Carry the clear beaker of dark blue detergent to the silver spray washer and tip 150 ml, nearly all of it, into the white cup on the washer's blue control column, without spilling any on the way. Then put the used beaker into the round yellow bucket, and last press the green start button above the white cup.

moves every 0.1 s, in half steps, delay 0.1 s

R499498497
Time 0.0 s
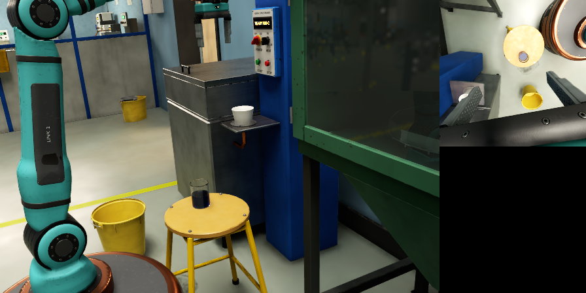C518 R496521591500600500427500432110

R499502497
R497506497502502501500
R493522495504504502500
R489538491507508503500
R483564488511510505500
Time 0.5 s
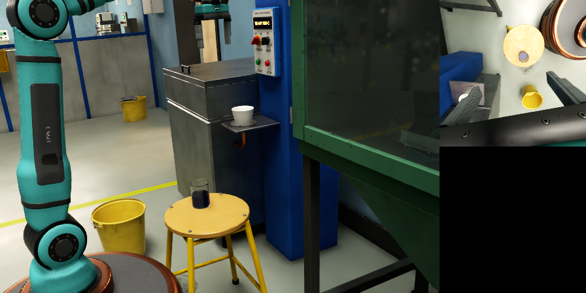C518 R496523591499600501426500433110

R479586484515514505500
R472606484519518506500
R469618480520520509500
R469624480522522510500
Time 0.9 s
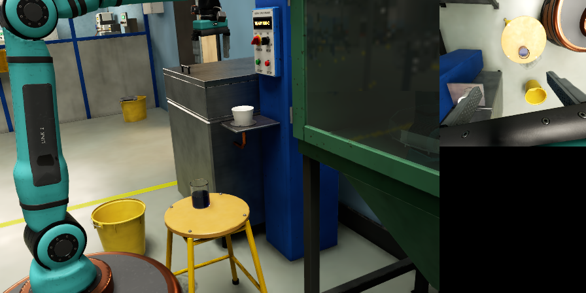C518 R492538589497599510421503439110

R469626480522522510500
R468628479523522508500
R468628479523522508500
R468628479523522508500
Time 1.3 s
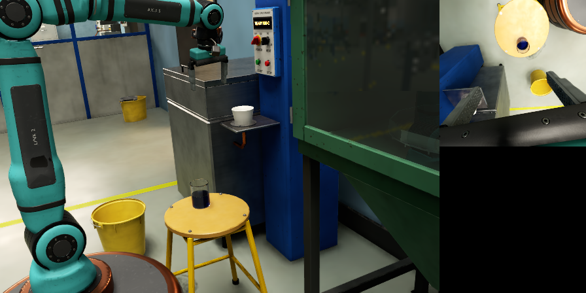C518 R487560587493597523413506450110

R469628480522522510500
R469626480522522510500
R469628480522522510500
R469626480522522510500
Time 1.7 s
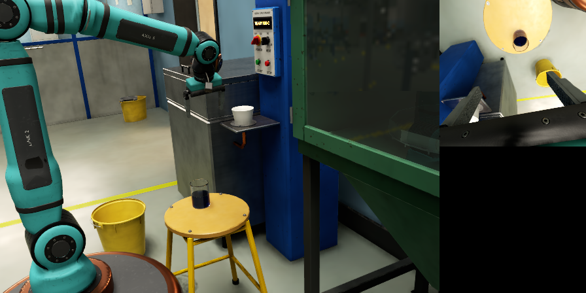C518 R482581584492593536407507463110

R469628480523522508500
R469626480523522508500
R470628478521522507500
R471626481520522509500
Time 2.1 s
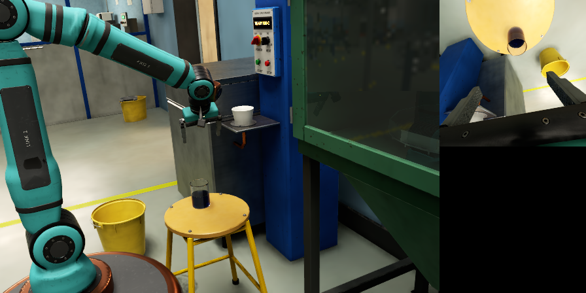C518 R477603581493587549403506475110

R472626484520520509500
R476622490518520508500
R481618494517518507500
R487612501515516506500
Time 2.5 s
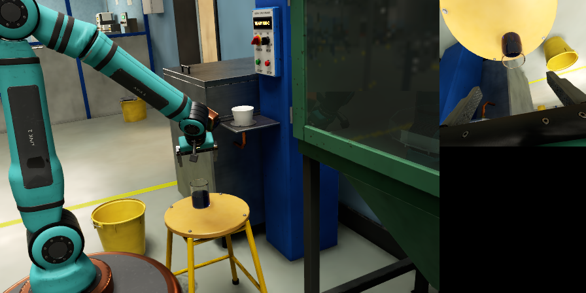C518 R472624579495580559401503488110

R492604508513512506500
R495590511511510505500
R497574512507508503500
R498552510506506501500
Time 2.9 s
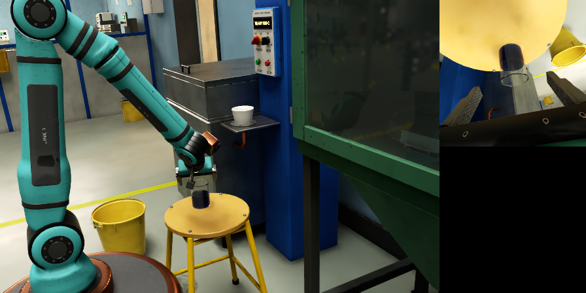C518 R471641580497576565400500495110

R499534506
R499518502502502501500
hold
R500500500
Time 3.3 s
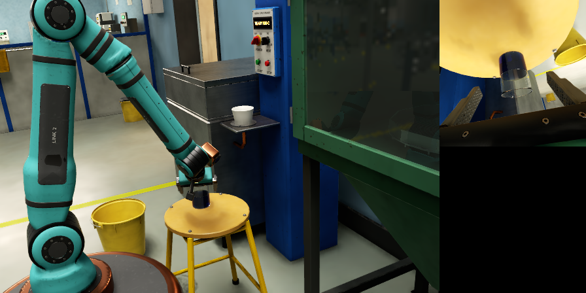C518 R471647581498574567400500497110

hold
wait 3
R499496497
hold
hold
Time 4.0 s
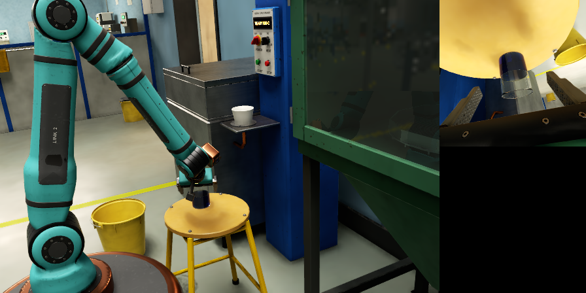C518 R471647581498574567400500497110

hold
R500500504500500500495
R500502509
R499510522
R498518530
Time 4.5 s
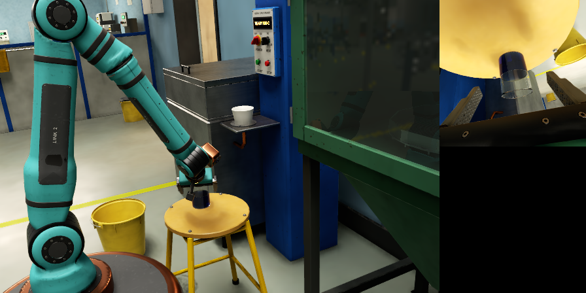C518 R471648582498574567400500497110

R497524542
R498528549498500499500
R499530552498500499493
R499530552498500499493
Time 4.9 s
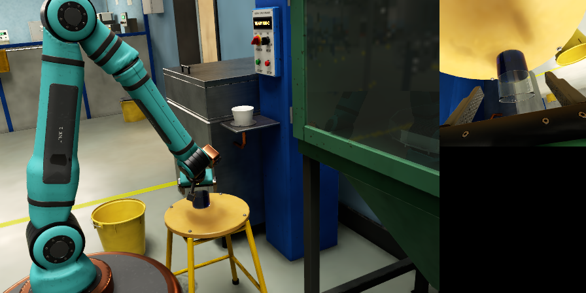C518 R471652589498575566400500497102

R498528549500500500493
R498524545500500500493
R499518537500500500493
R498514530500500500493
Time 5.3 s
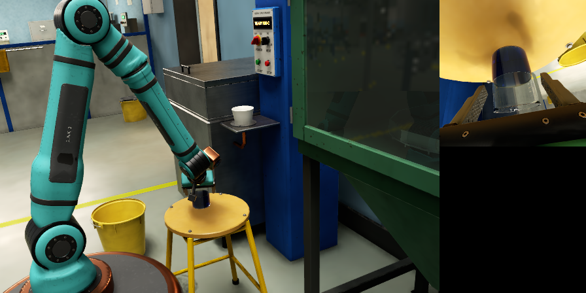C518 R471657598498575566400500497088

R500508520500500500493
R499504513501500498496
hold
hold
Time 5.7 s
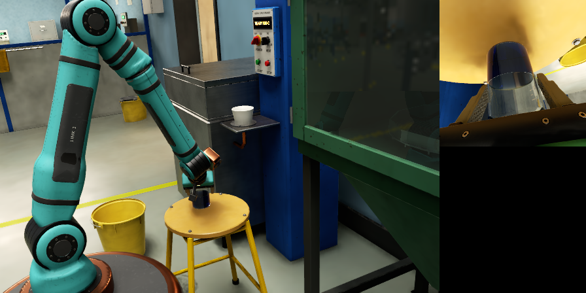C518 R471659601498576565400500497080

R500498500
R500498500502500501493
hold
R501498498500500500493
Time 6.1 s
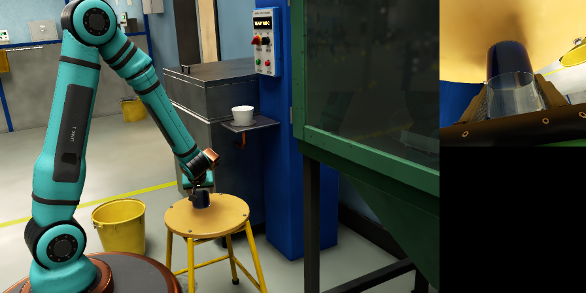C518 R471659602498575566400500497073

hold
R499498497500500500493
hold
hold
R500498500500500500504
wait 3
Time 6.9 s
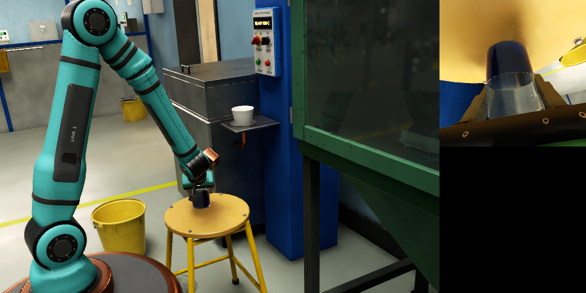C518 R471659602498575566400500497069

hold
R499494497
R499488497
R500476500
R501462503
R502444510500502500500
R504426517
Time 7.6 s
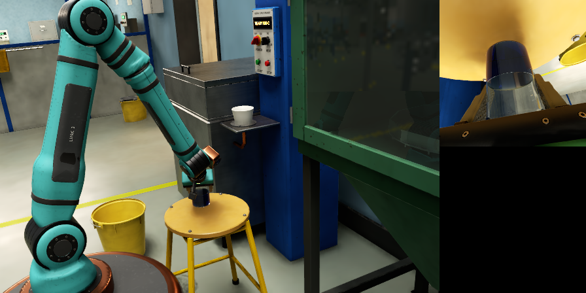C518 R471655602498575566400500497069

R506412531500502500500
R509402543500502500500
R513398560502504501500
R515396570502506501500
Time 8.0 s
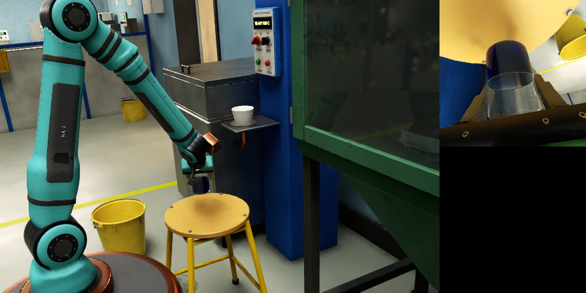C518 R472641608499576565400500498069

R518396580
R517396586501506498500
R518396589501506498500
R518396589501506498500
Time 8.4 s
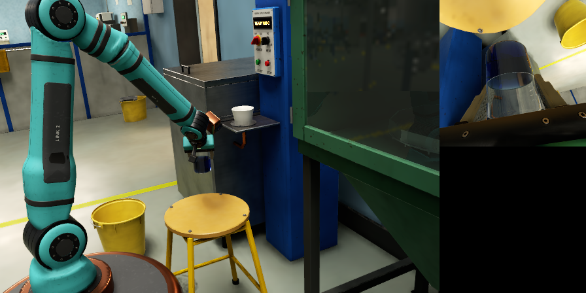C518 R475625621501576565400500502069

R519396591502506501500
R521400592502506501500
R521404596502508501500
R521410598
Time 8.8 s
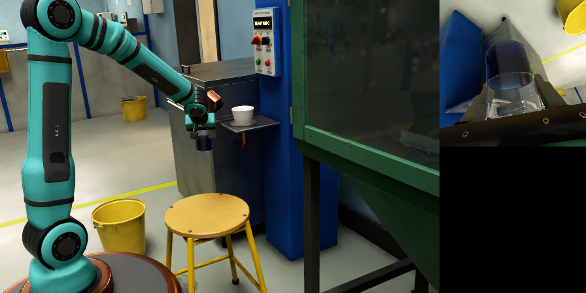C518 R478609636503576565400500505069

R521412603503508499500
R522416605503508499500
R522420605502508501500
R522424605502508501500
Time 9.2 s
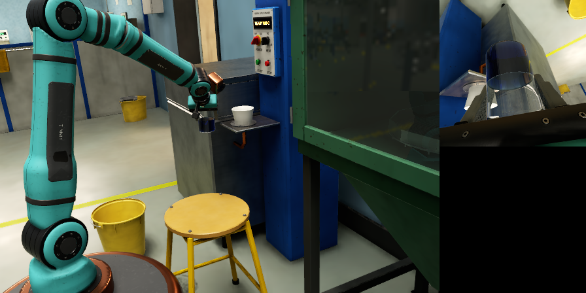C518 R482595654506576565400500510069

R521428598
R520436589501506498500
R516446573
R513458556501504498500
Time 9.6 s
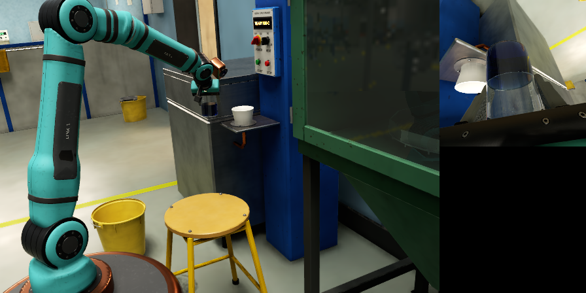C518 R485584671509576565401500513069

R508468536
R504478521502502501500
R502486510
R501492503
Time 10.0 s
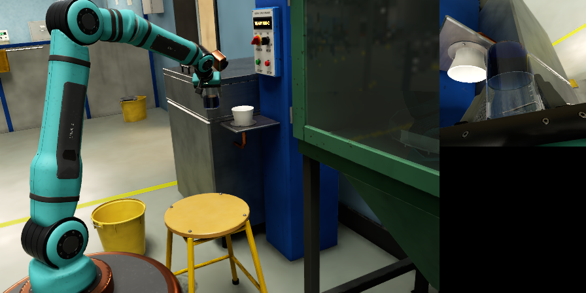C518 R487580677510575565401500515069

hold
hold
hold
hold
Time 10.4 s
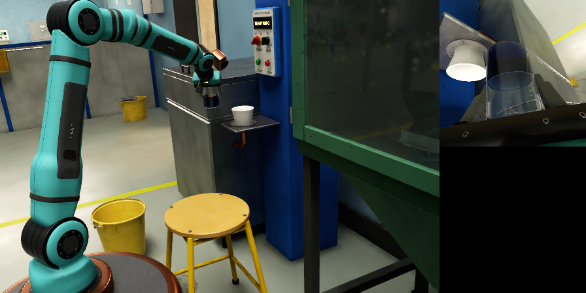C518 R487580678510575565401500515069

hold
R500494496
hold
hold
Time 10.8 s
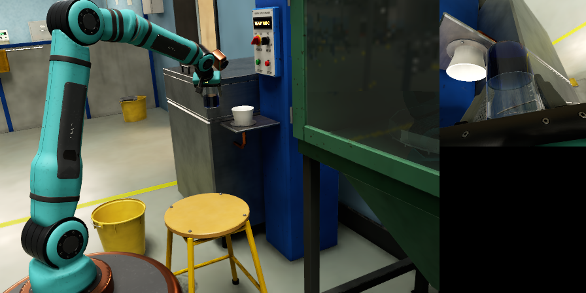C518 R487580678510575565401500515069

R503496497
R507496499499500497500
R517496501498498495500
R525494502495496491500
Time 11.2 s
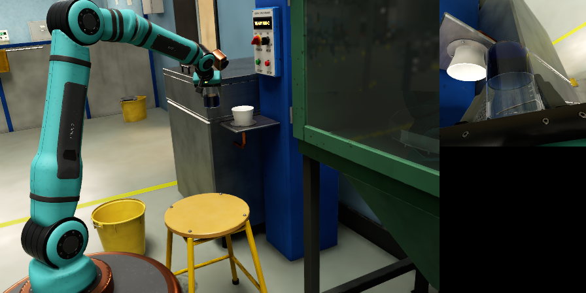C518 R488580678510575565401501515069

R540494504492492488500
R551494509491492485500
R559496510490490483500
R562496512489490480500
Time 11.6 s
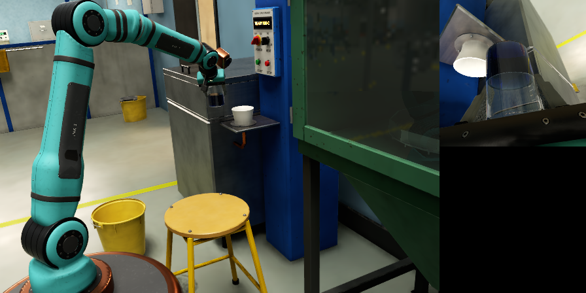C518 R494580679513578562401508511069

R565494511487488479500
R567494512487488479500
R567494512487488479500
R565496511486488477500
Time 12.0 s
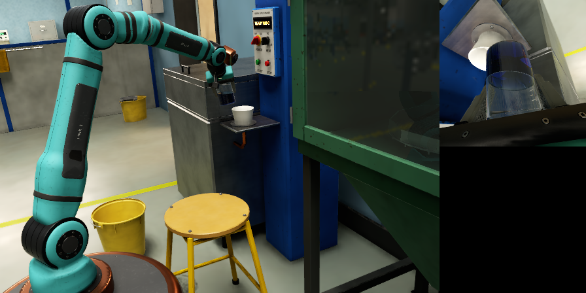C518 R505579681518580557402520503069

R563496510484486476500
R561498509484486476500
R560502508482484477500
R556502507480484476500
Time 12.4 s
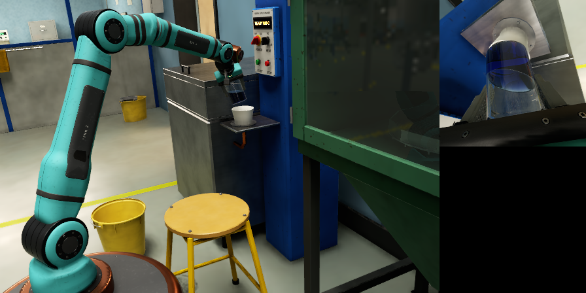C518 R516580683524582551406533493069

R554504506478484475500
R552504505478484475500
R551508503477486477500
R547508503479486478500
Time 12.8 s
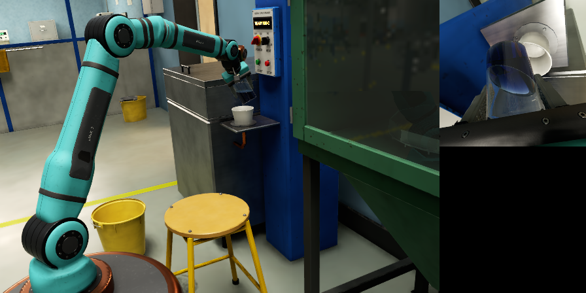C518 R525581685531584544412543479069

R541512500478486480500
R536514498478486480500
R530514496478486480500
R526516496479486482500
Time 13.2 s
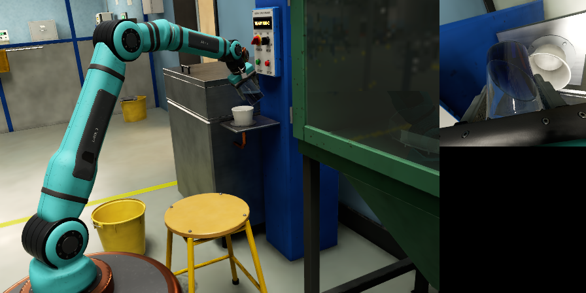C518 R532584685538585536420550466069

R518514495479486482500
R513512495480488485500
R507508494482488486500
R507506494483490488500
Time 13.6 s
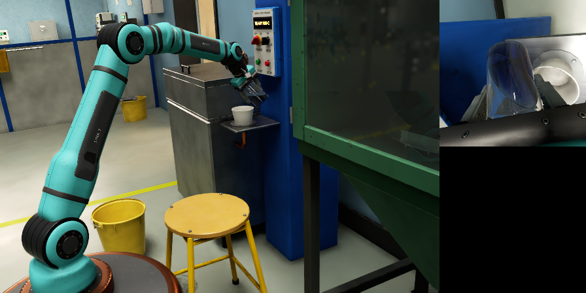C518 R535587685544585529428552454069

R504504495483490488500
R502500494485492489500
R502498496485492489500
R500496496487492490500
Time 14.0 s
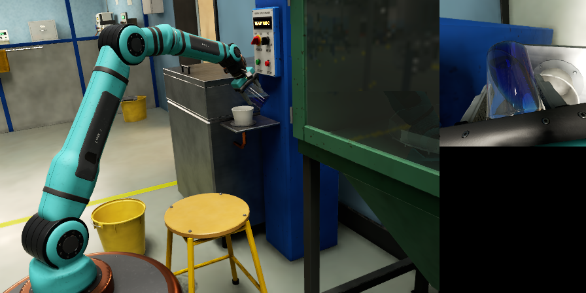C518 R536589684548585523434552445069

R499496497487492490500
R501496498487492490500
R500496500487490490500
R502496501490488489500
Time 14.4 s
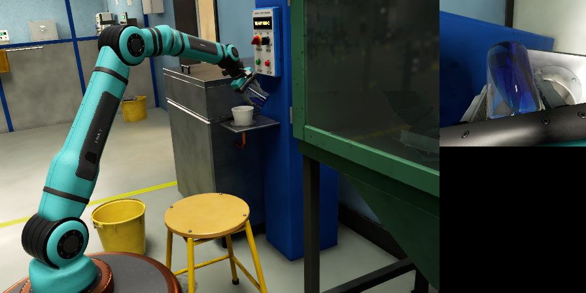C518 R536589684551584519440551438069

R501496503490486487500
R500494504493486486500
R501494507496484485500
R501494507496482485500
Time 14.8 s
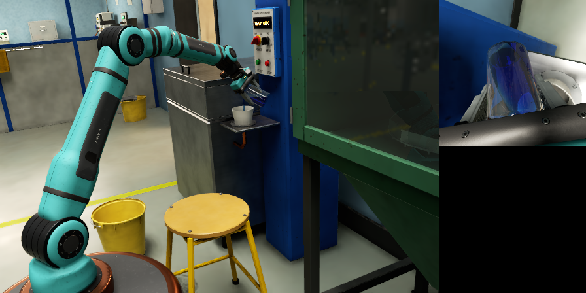C518 R536589685556581519449551431069

R501494507497482486500
R500494509498482484500
R499494508498480484500
R499496508498480484500
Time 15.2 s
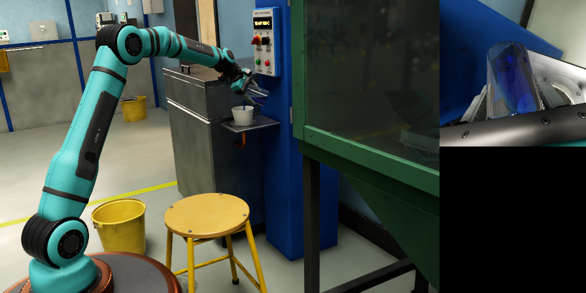C518 R536588687561576523461554425069

R499496508496478485500
R498496510496478485500
R498494510498478484500
R496494509498478484500
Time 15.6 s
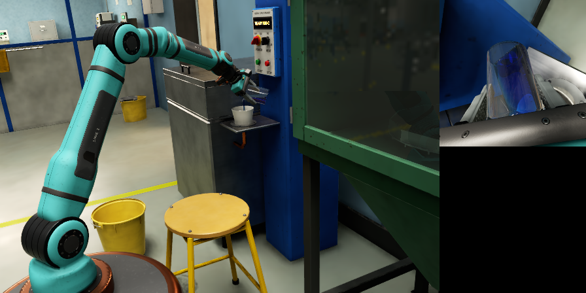C518 R536588689564571529475555420069

R496494509498476484500
R496494509498476484500
R496496509498476484500
R496494509500476485500
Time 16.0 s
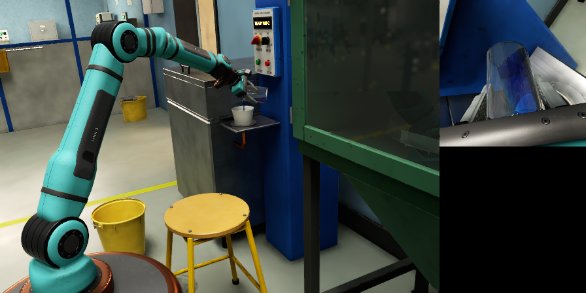C518 R536588691565566537492556417069

R494494508499476487500
R493494510499476487500
R494494508500476485500
R494496508500478485500
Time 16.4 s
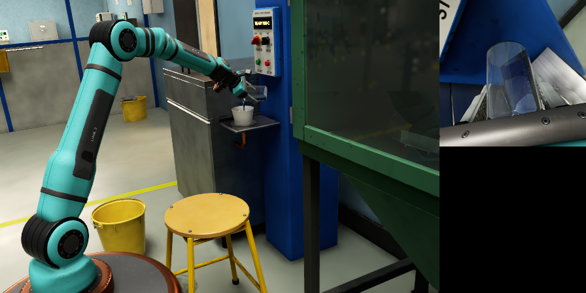C518 R535588693565561546508555417069

R495496507501482487500
R496494505500484491500
R497494501501490494500
R498494499500492496500
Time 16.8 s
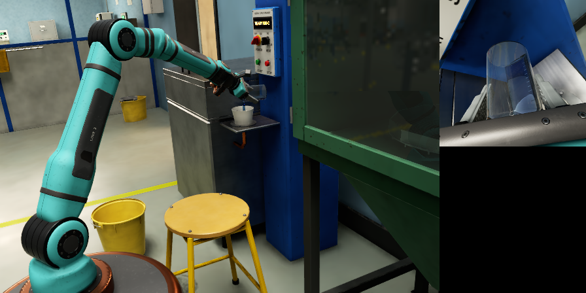C518 R534588695563556553520554418069

hold
hold
hold
hold
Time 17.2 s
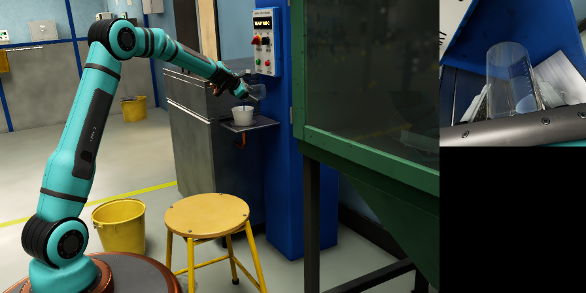C518 R534588695563555555523554419069

hold
hold
hold
hold
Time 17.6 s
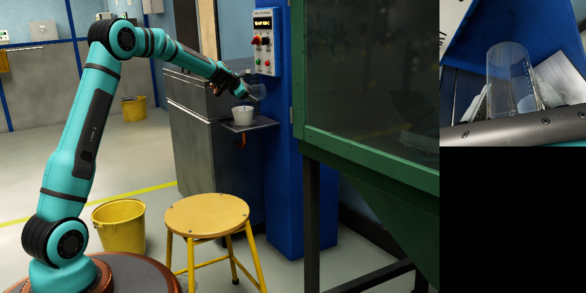C518 R534588695563555555523554419069

hold
hold
hold
hold
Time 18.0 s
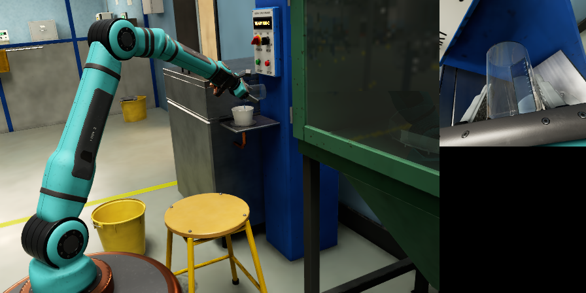C518 R534588695563555555523554419069

hold
hold
hold
hold
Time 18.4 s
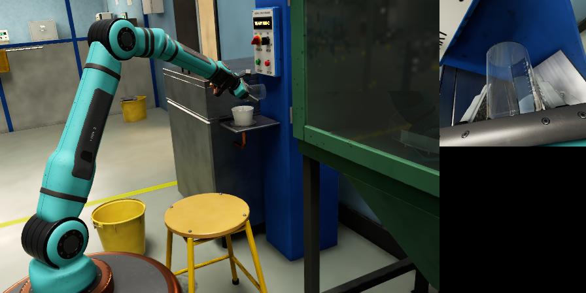C518 R534588695563555555523554419069

hold
hold
hold
hold
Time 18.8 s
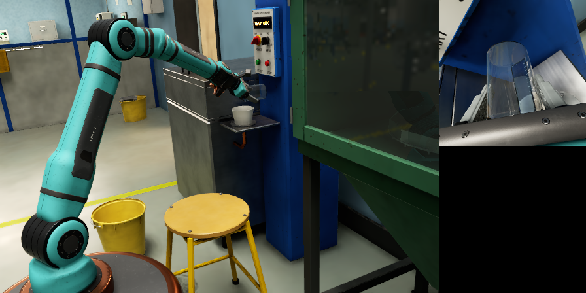C518 R534588695563555555523554419069

hold
hold
R500496496501504503500
R501498494500508504500
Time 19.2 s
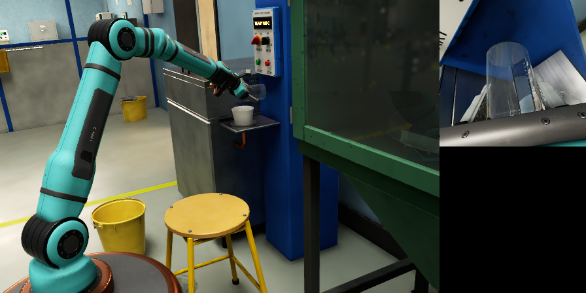C518 R534588695563555554523554419069

R504498491500514509500
R506500487501524513500
R508500482501536522500
R509500475502546529500
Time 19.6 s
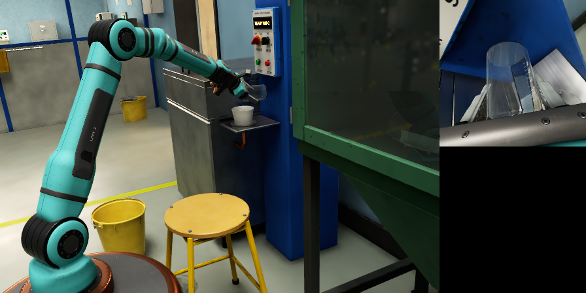C518 R534588693564559549512555417069

R508498471504554537500
R505500467506558542500
R502500466509558543500
R498498469516556544500
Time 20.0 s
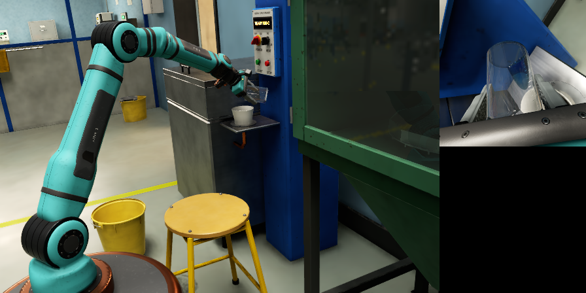C518 R536589689563572530475556421069

R496494474522552544500
R495490482529546543500
R492486488535540539500
R485478494539534536500
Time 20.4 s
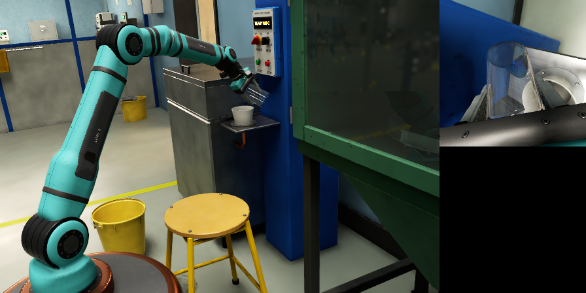C518 R535588685551583524440554441069

R475472498541530535500
R463468499542528534500
R452466495540530533500
R441466490538532532500
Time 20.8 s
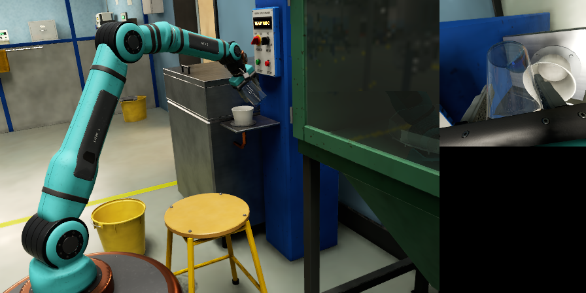C518 R531585685539585535421551466069

R428470486538536534500
R418474482535538535500
R408482475533542534500
R399488471531544533500
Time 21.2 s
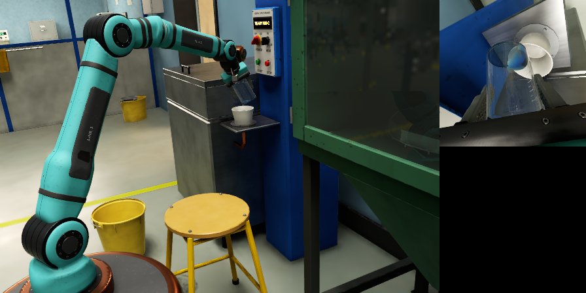C518 R519580683531583546408538494069

R389498465530546531500
R381504462527544529500
R375514461523542527500
R372520459519538526500
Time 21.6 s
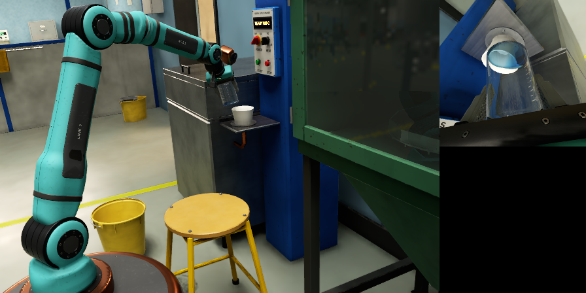C518 R501580678530580552405520524069

R370530468518532523500
R372540477515526520500
R375556496511516516500
R379572513508506512500
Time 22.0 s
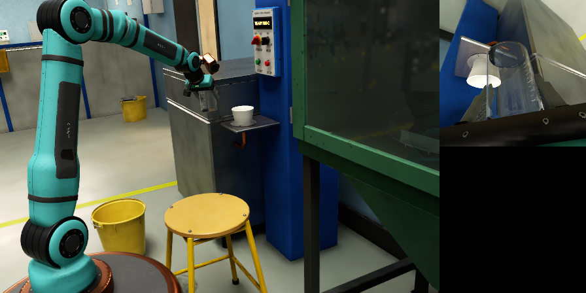C518 R479586674530578555410505542069

R382588530506496507500
R384598541503490503500
R385604548502484501500
R385608553502482501500
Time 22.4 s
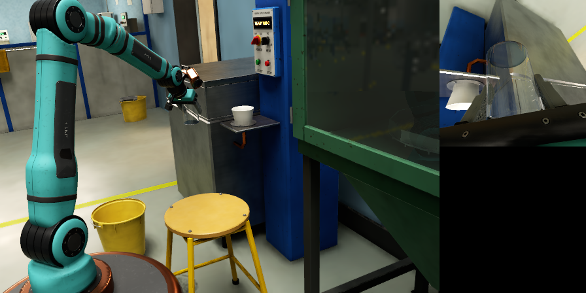C518 R460601679527577558409501541069

R385606553502482501500
R385608553502482501500
R385608555502482501500
R385610555500482500500
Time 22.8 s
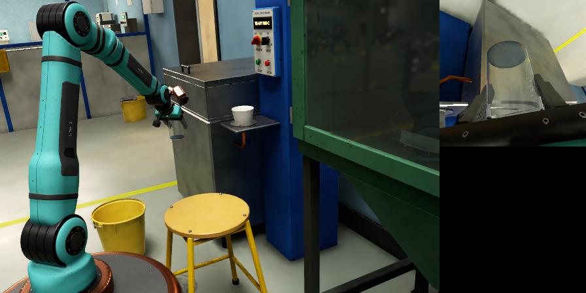C518 R441619688521577560405500532069

R387608555500482500500
R385608555500482500500
R385608553502482501500
R385608553500482500500
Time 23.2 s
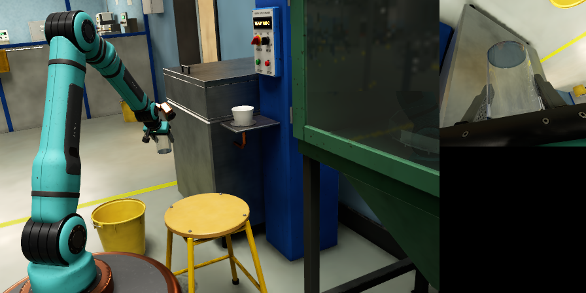C518 R422638697515577562403501522069

R385608555499484502500
R383608554497484501500
R383610554497484501500
R384610552497484501500
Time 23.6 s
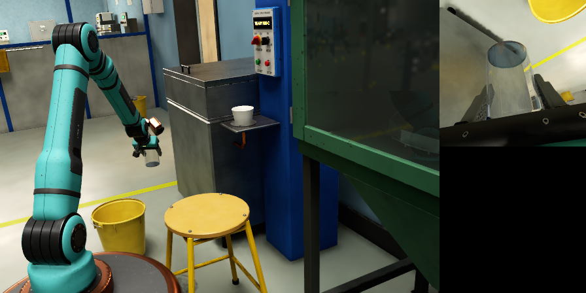C518 R404657707508578562401500513069

R383610554497484501500
R383608554496486500500
R384610552496486500500
R385608553496486500500
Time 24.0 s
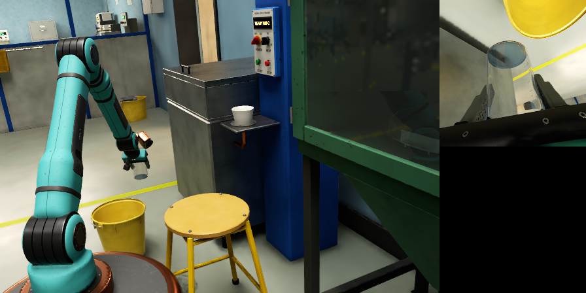C518 R385676716502579561400500504069

R385608553497486501500
R386608551497486501500
R391604551498486499500
R397596547496488498500
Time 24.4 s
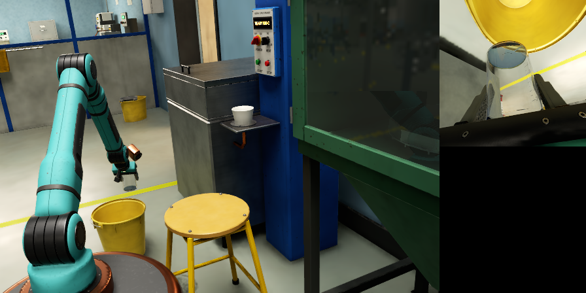C518 R366695725498581559400500496069

R413580541498490499500
R429564532497492501500
R451542522
R470526513500496500500
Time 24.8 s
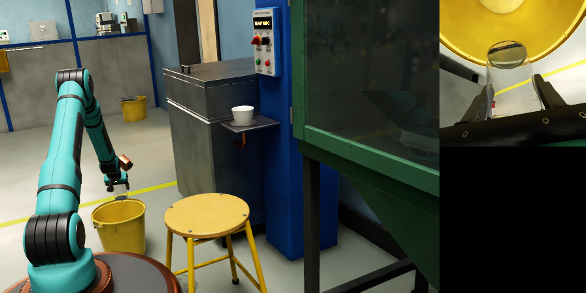C518 R352709732495582557400500490069

R486510507500498500500
hold
hold
hold
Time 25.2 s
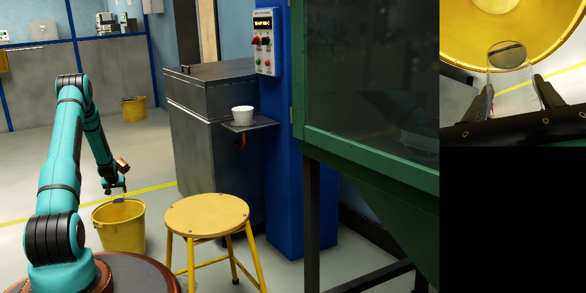C518 R349711733494582557401500489069

hold
hold
hold
R502494501
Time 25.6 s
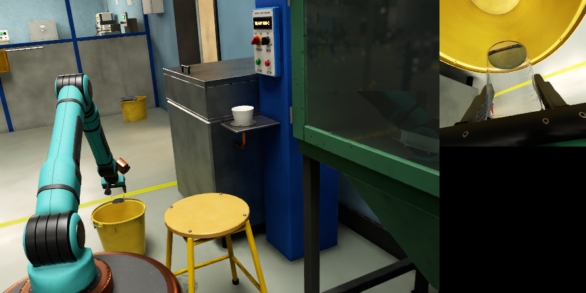C518 R349711733494582557401500489069

hold
hold
hold
R501504498
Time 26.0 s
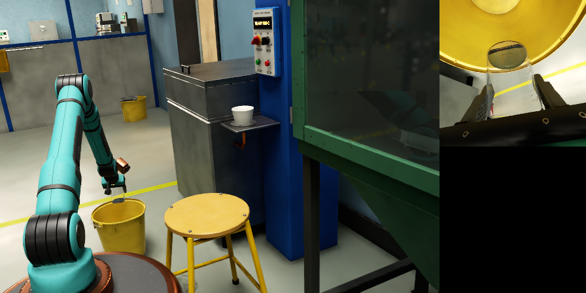C518 R349711733494582557401500489069

R502516496
R502540496
R502564494498500499500
R503596493
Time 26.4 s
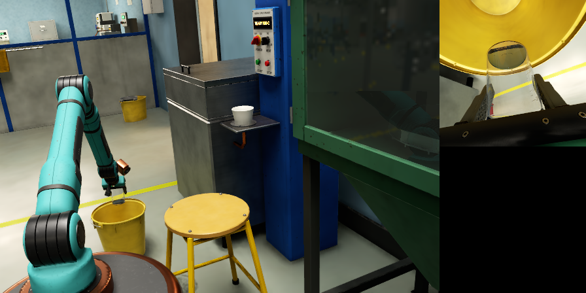C518 R349715733494582557401500489069

R501618492496500500500
R501632492
R501638492
R502638494498500499500
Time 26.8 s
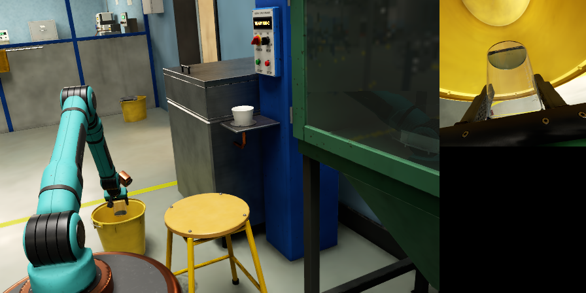C518 R350735732494583555401500489069

R502636496
R501632498
R500626500
R500616500
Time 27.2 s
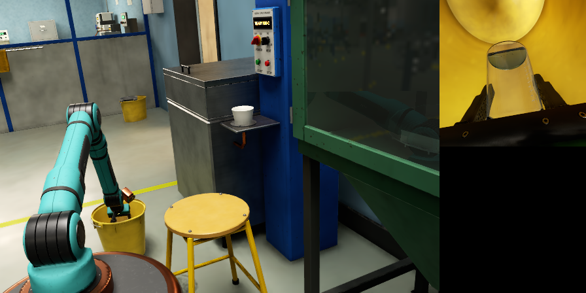C518 R350759732494584554401500489069

R500604500
R500586500
R500568500
R500548500
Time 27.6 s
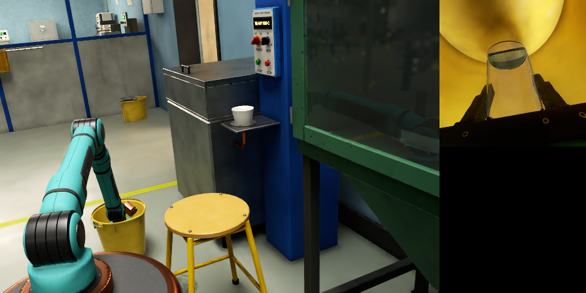C518 R350776732494584554401500489069

R500534500
R500518500
R501510498
hold
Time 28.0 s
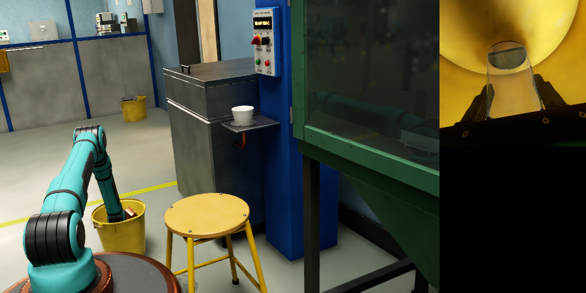C518 R350783732494584554401500489069

hold
R500498500500500500513
hold
hold
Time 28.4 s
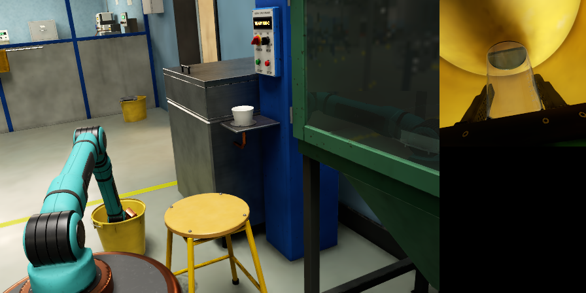C518 R350783732494584554401500489082

R500496500
hold
R500492500
R500484500
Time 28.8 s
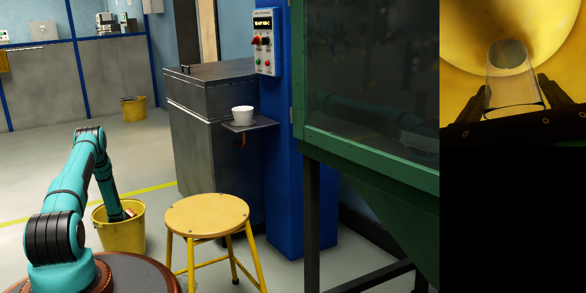C518 R350783732494584554401500489082

R500468500
R500448500
R501422498
R501396498502500501500
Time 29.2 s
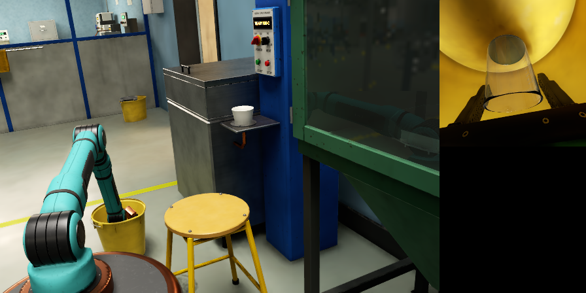C518 R350778732494584554401500489082

R501368498
R502352496504500502500
R500340496
R502334496504500500500
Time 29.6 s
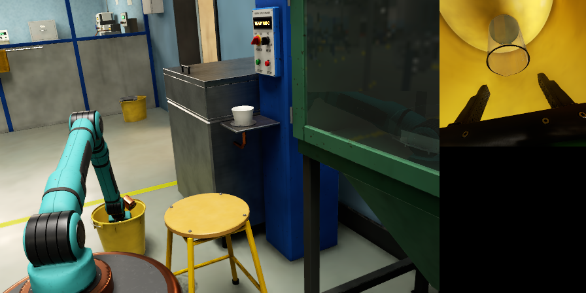C518 R350757732494583556401500489082

R504332495
R510334491504502500500
R524340484
R541348476504504502500
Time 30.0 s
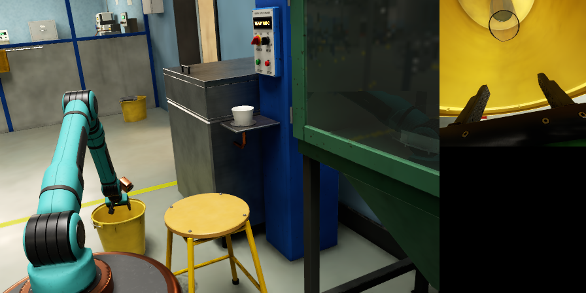C518 R351730731494581558401500489082

R563358466504506502500
R580368456503510499460
R597374448503512499460
R608378442503514499460
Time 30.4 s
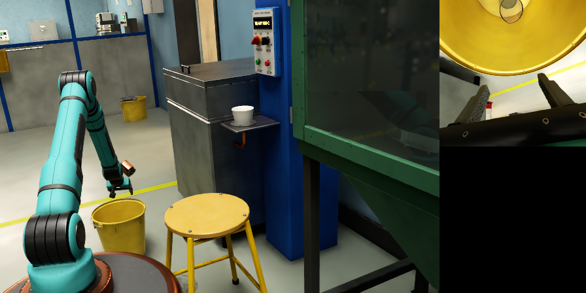C518 R361707725496580560400500493065

R615382441502514501460
R616384439502514501463
R616384439503514499500
R618382438503516499500
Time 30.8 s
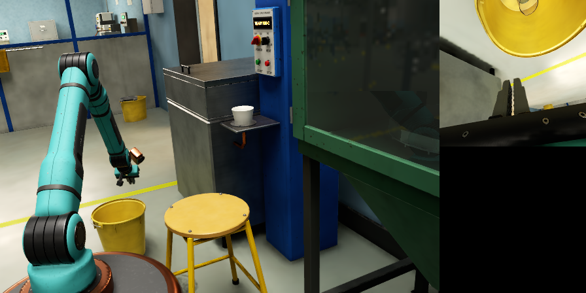C518 R380688715500579561400500501000

R618382438503516499500
R618382438503516499500
R618382438503516499500
R618382438503518499500
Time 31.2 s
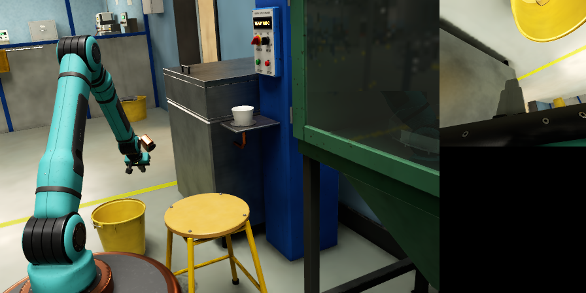C518 R399669705506578562401500510000

R618384438503518499500
R620384439503518499500
R623384438503518499500
R624382436503518499500
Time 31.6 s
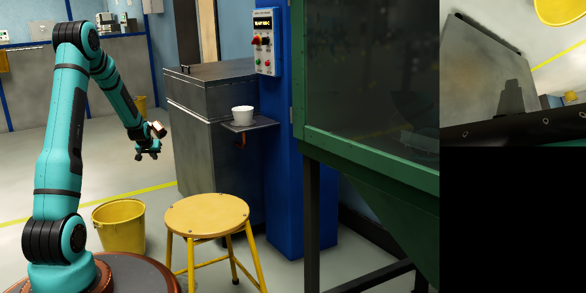C518 R418650695513577562402500520000

R622382435503518499500
R621382437503518499500
R621382437503520499500
R621382437503522499500
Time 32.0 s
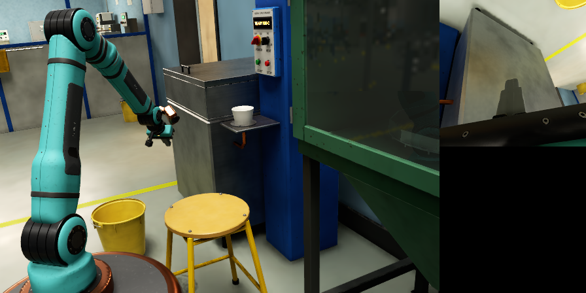C518 R437631685519576562405500530000

R621382437503526499500
R620382439503528497500
R620386450503532497500
R619386462504532495500
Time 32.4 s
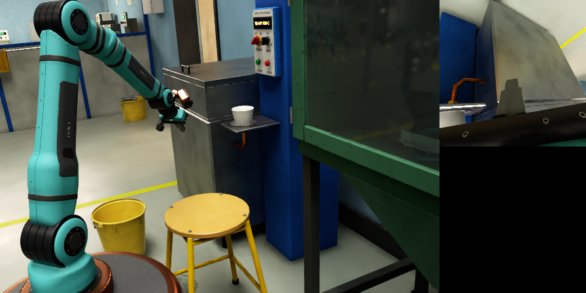C518 R457612675528575560410499543000

R617388486504534495500
R616392505507534494500
R613394527508534492500
R612396542508534491500
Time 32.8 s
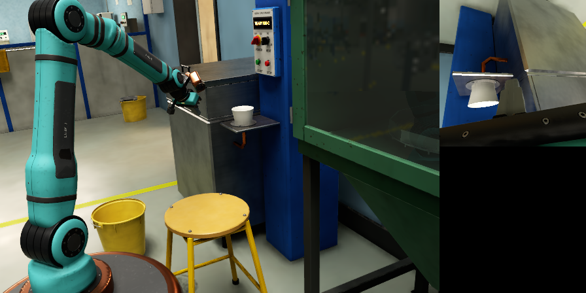C518 R476594673541573555420500559000

R610396552508534491500
R609396556510534491500
R609396556511534490500
R609396556509534489500
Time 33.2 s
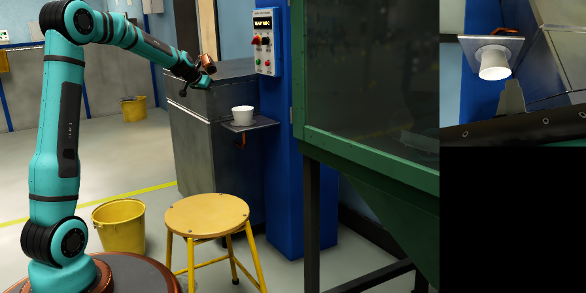C518 R494577682554568549432500574000

R607402555507534488500
R606408553507532490500
R605420550507530490500
R602434546506530492500
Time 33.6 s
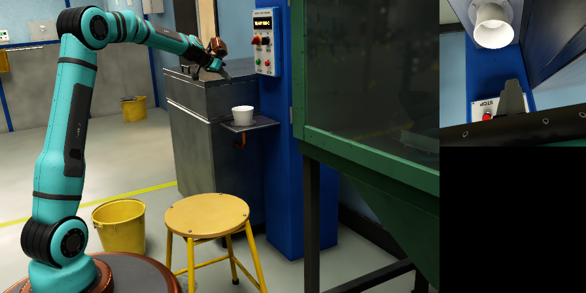C518 R512562691566563541447500585000

R595452541503528493500
R587466536503524493500
R573478527502520494500
R557484518502518496500
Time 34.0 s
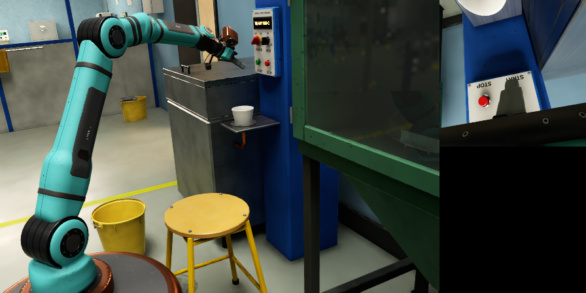C518 R528554698574560531461500592000

R541488511
R525492507501508498500
hold
hold
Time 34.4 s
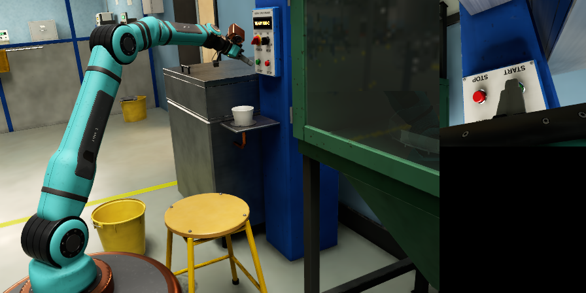C518 R535553700576559526468500595000

hold
hold
hold
hold
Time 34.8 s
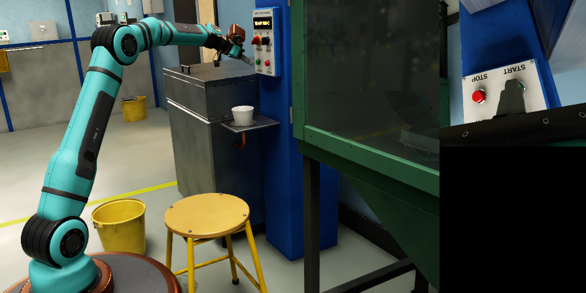C518 R535553700577559526468500595000

R499498497
hold
hold
R500496496
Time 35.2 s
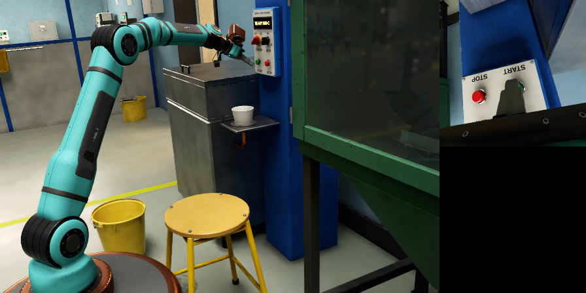C518 R535553700577559526468500595000

hold
hold
R501496498
R504498500
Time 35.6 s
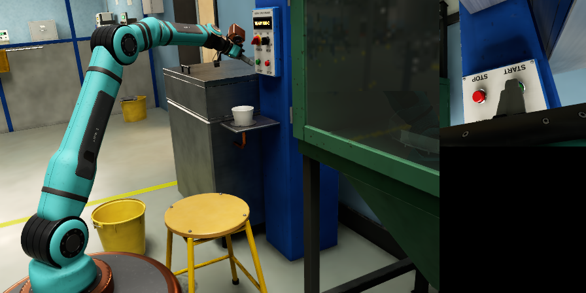C518 R535553700577559526468500595000

R506498501
R508496501
R508496501
R510496502
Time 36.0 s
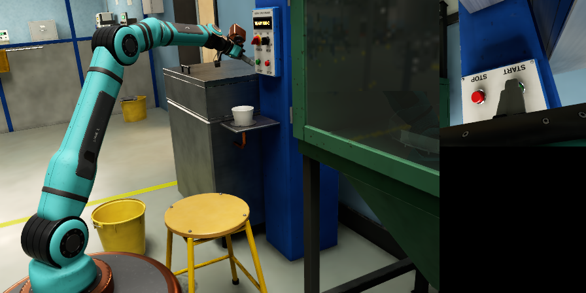C518 R536553701577559526468500595000

R510496502
R512496503
R512496503
R512498503
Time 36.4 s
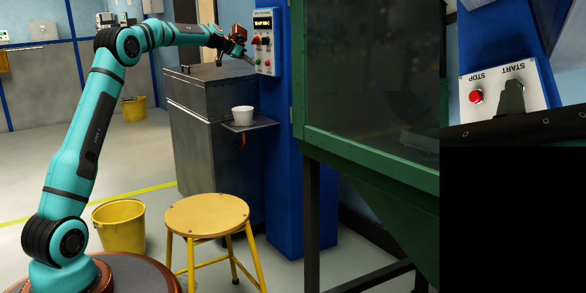C518 R538553702577559526468500595000

R512498503
R514498504
R515498505
R517498505
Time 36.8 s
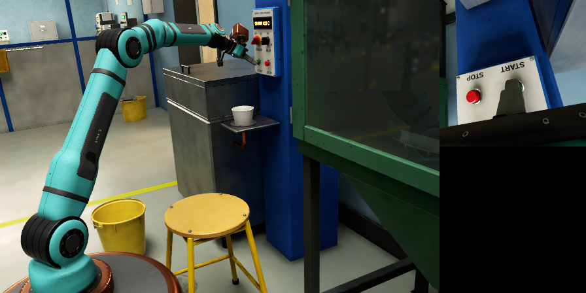C518 R539553702577559526468500595000

R521498507
R525498509
R501498498
hold
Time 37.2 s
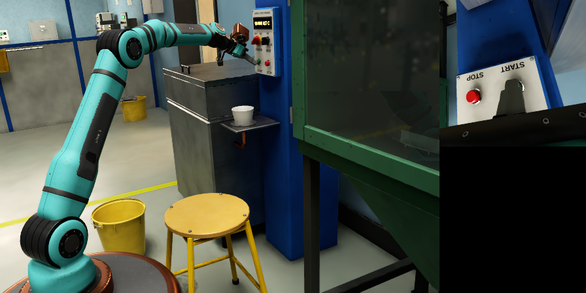C518 R539553702576560525469501595000

R503498499
R503498499
hold
R505498498
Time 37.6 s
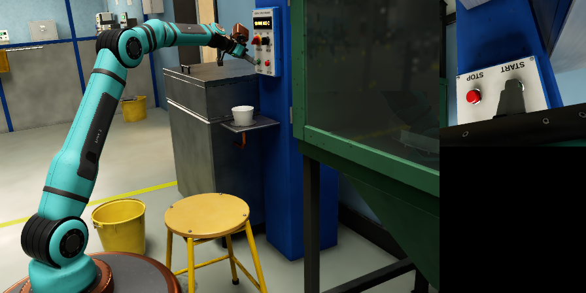C518 R539553702576559525468500595000

R501498498
R492496494
R477494488
R459492478
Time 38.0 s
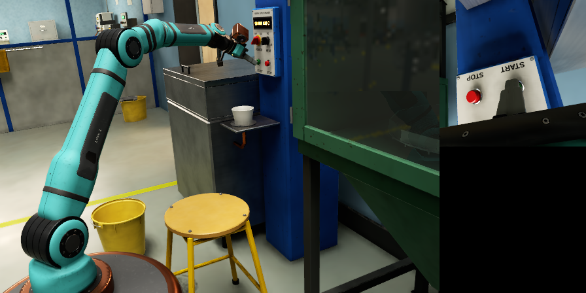C518 R538553702577559526468500595000

R441490470500500500540
R423486462500500500540
R414486458500500500540
R408486456500500500540
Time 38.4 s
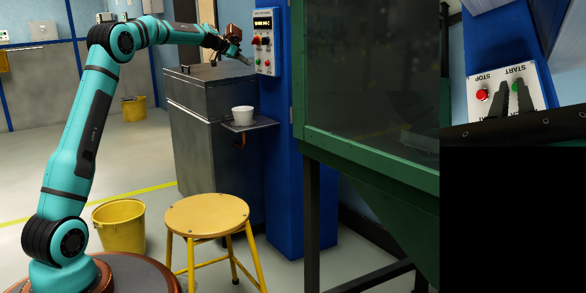C518 R528552697577559526468500595036

R412488457500500500540
R421490461502500501540
R437492468500500500526
R455492478
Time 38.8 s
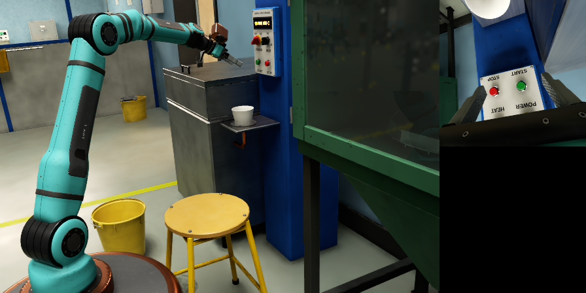C518 R514550691577558526468500595109

R471494485499500502500
hold
hold
hold
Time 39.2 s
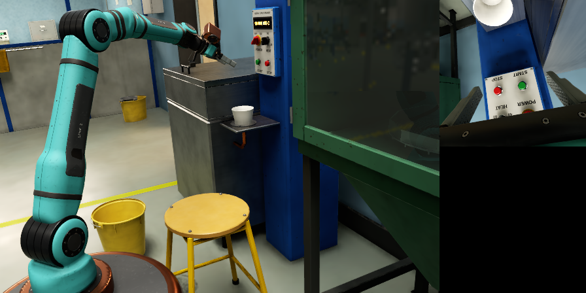C518 R509549689577559526468500595110

R499498497
hold
hold
hold
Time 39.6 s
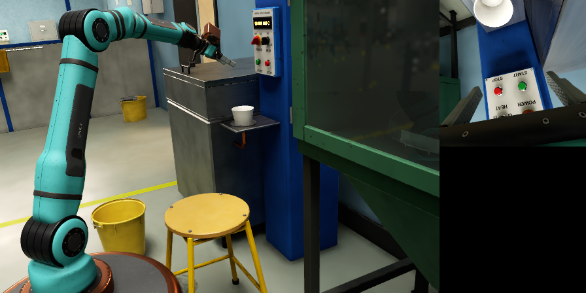C518 R509550689577559526468500595110

hold
hold
hold
hold
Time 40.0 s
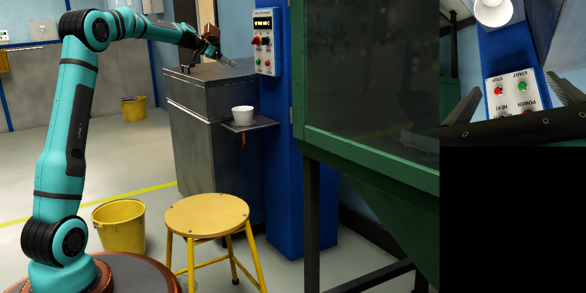C518 R509550689577559526468500595110

hold
hold
hold
hold
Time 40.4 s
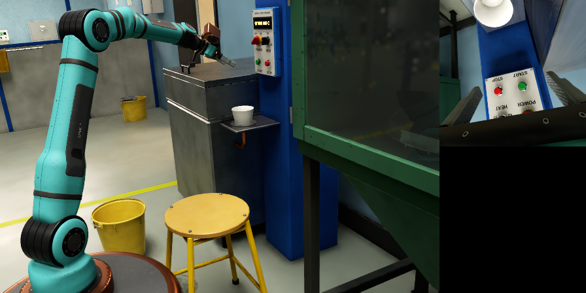C518 R509550689577559526468500595110

hold
hold
hold
hold
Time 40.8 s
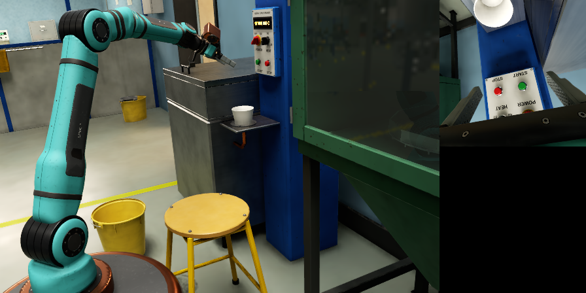C518 R509550689577559526468500595110

hold
hold
hold
hold
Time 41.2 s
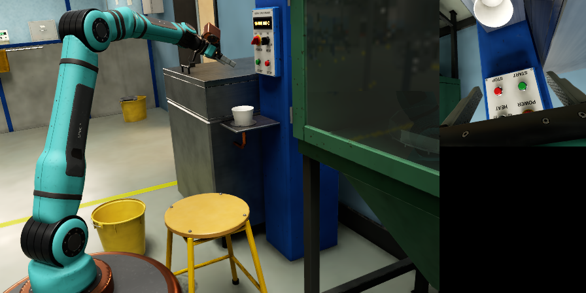C518 R509550689577559526468500595110

hold
hold
hold
hold
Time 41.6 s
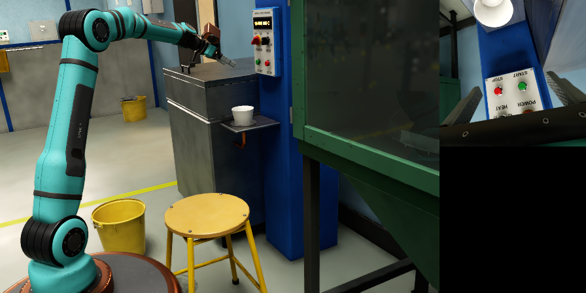C518 R509550689577559526468500595110

hold
hold
hold
hold
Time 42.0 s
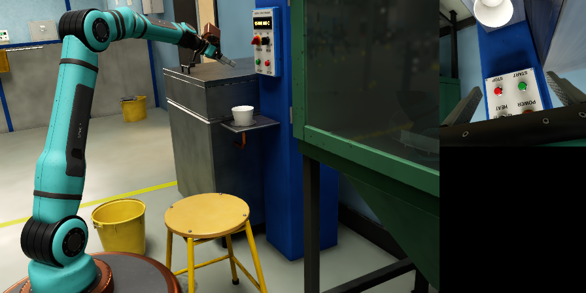C518 R509550689577559526468500595110

hold
hold
hold
hold
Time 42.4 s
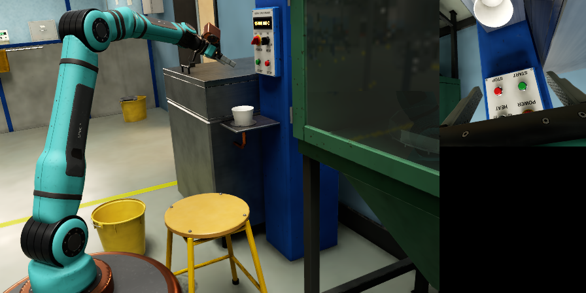C518 R509550689577559526468500595110

hold
hold
hold
hold
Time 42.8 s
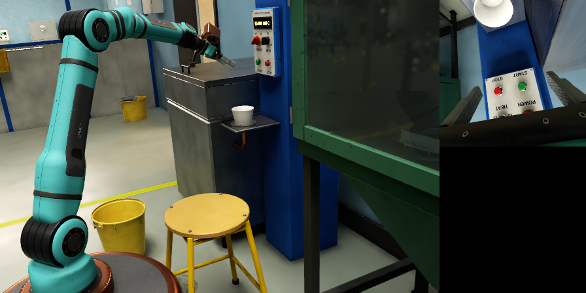C518 R509550689577559526468500595110

done
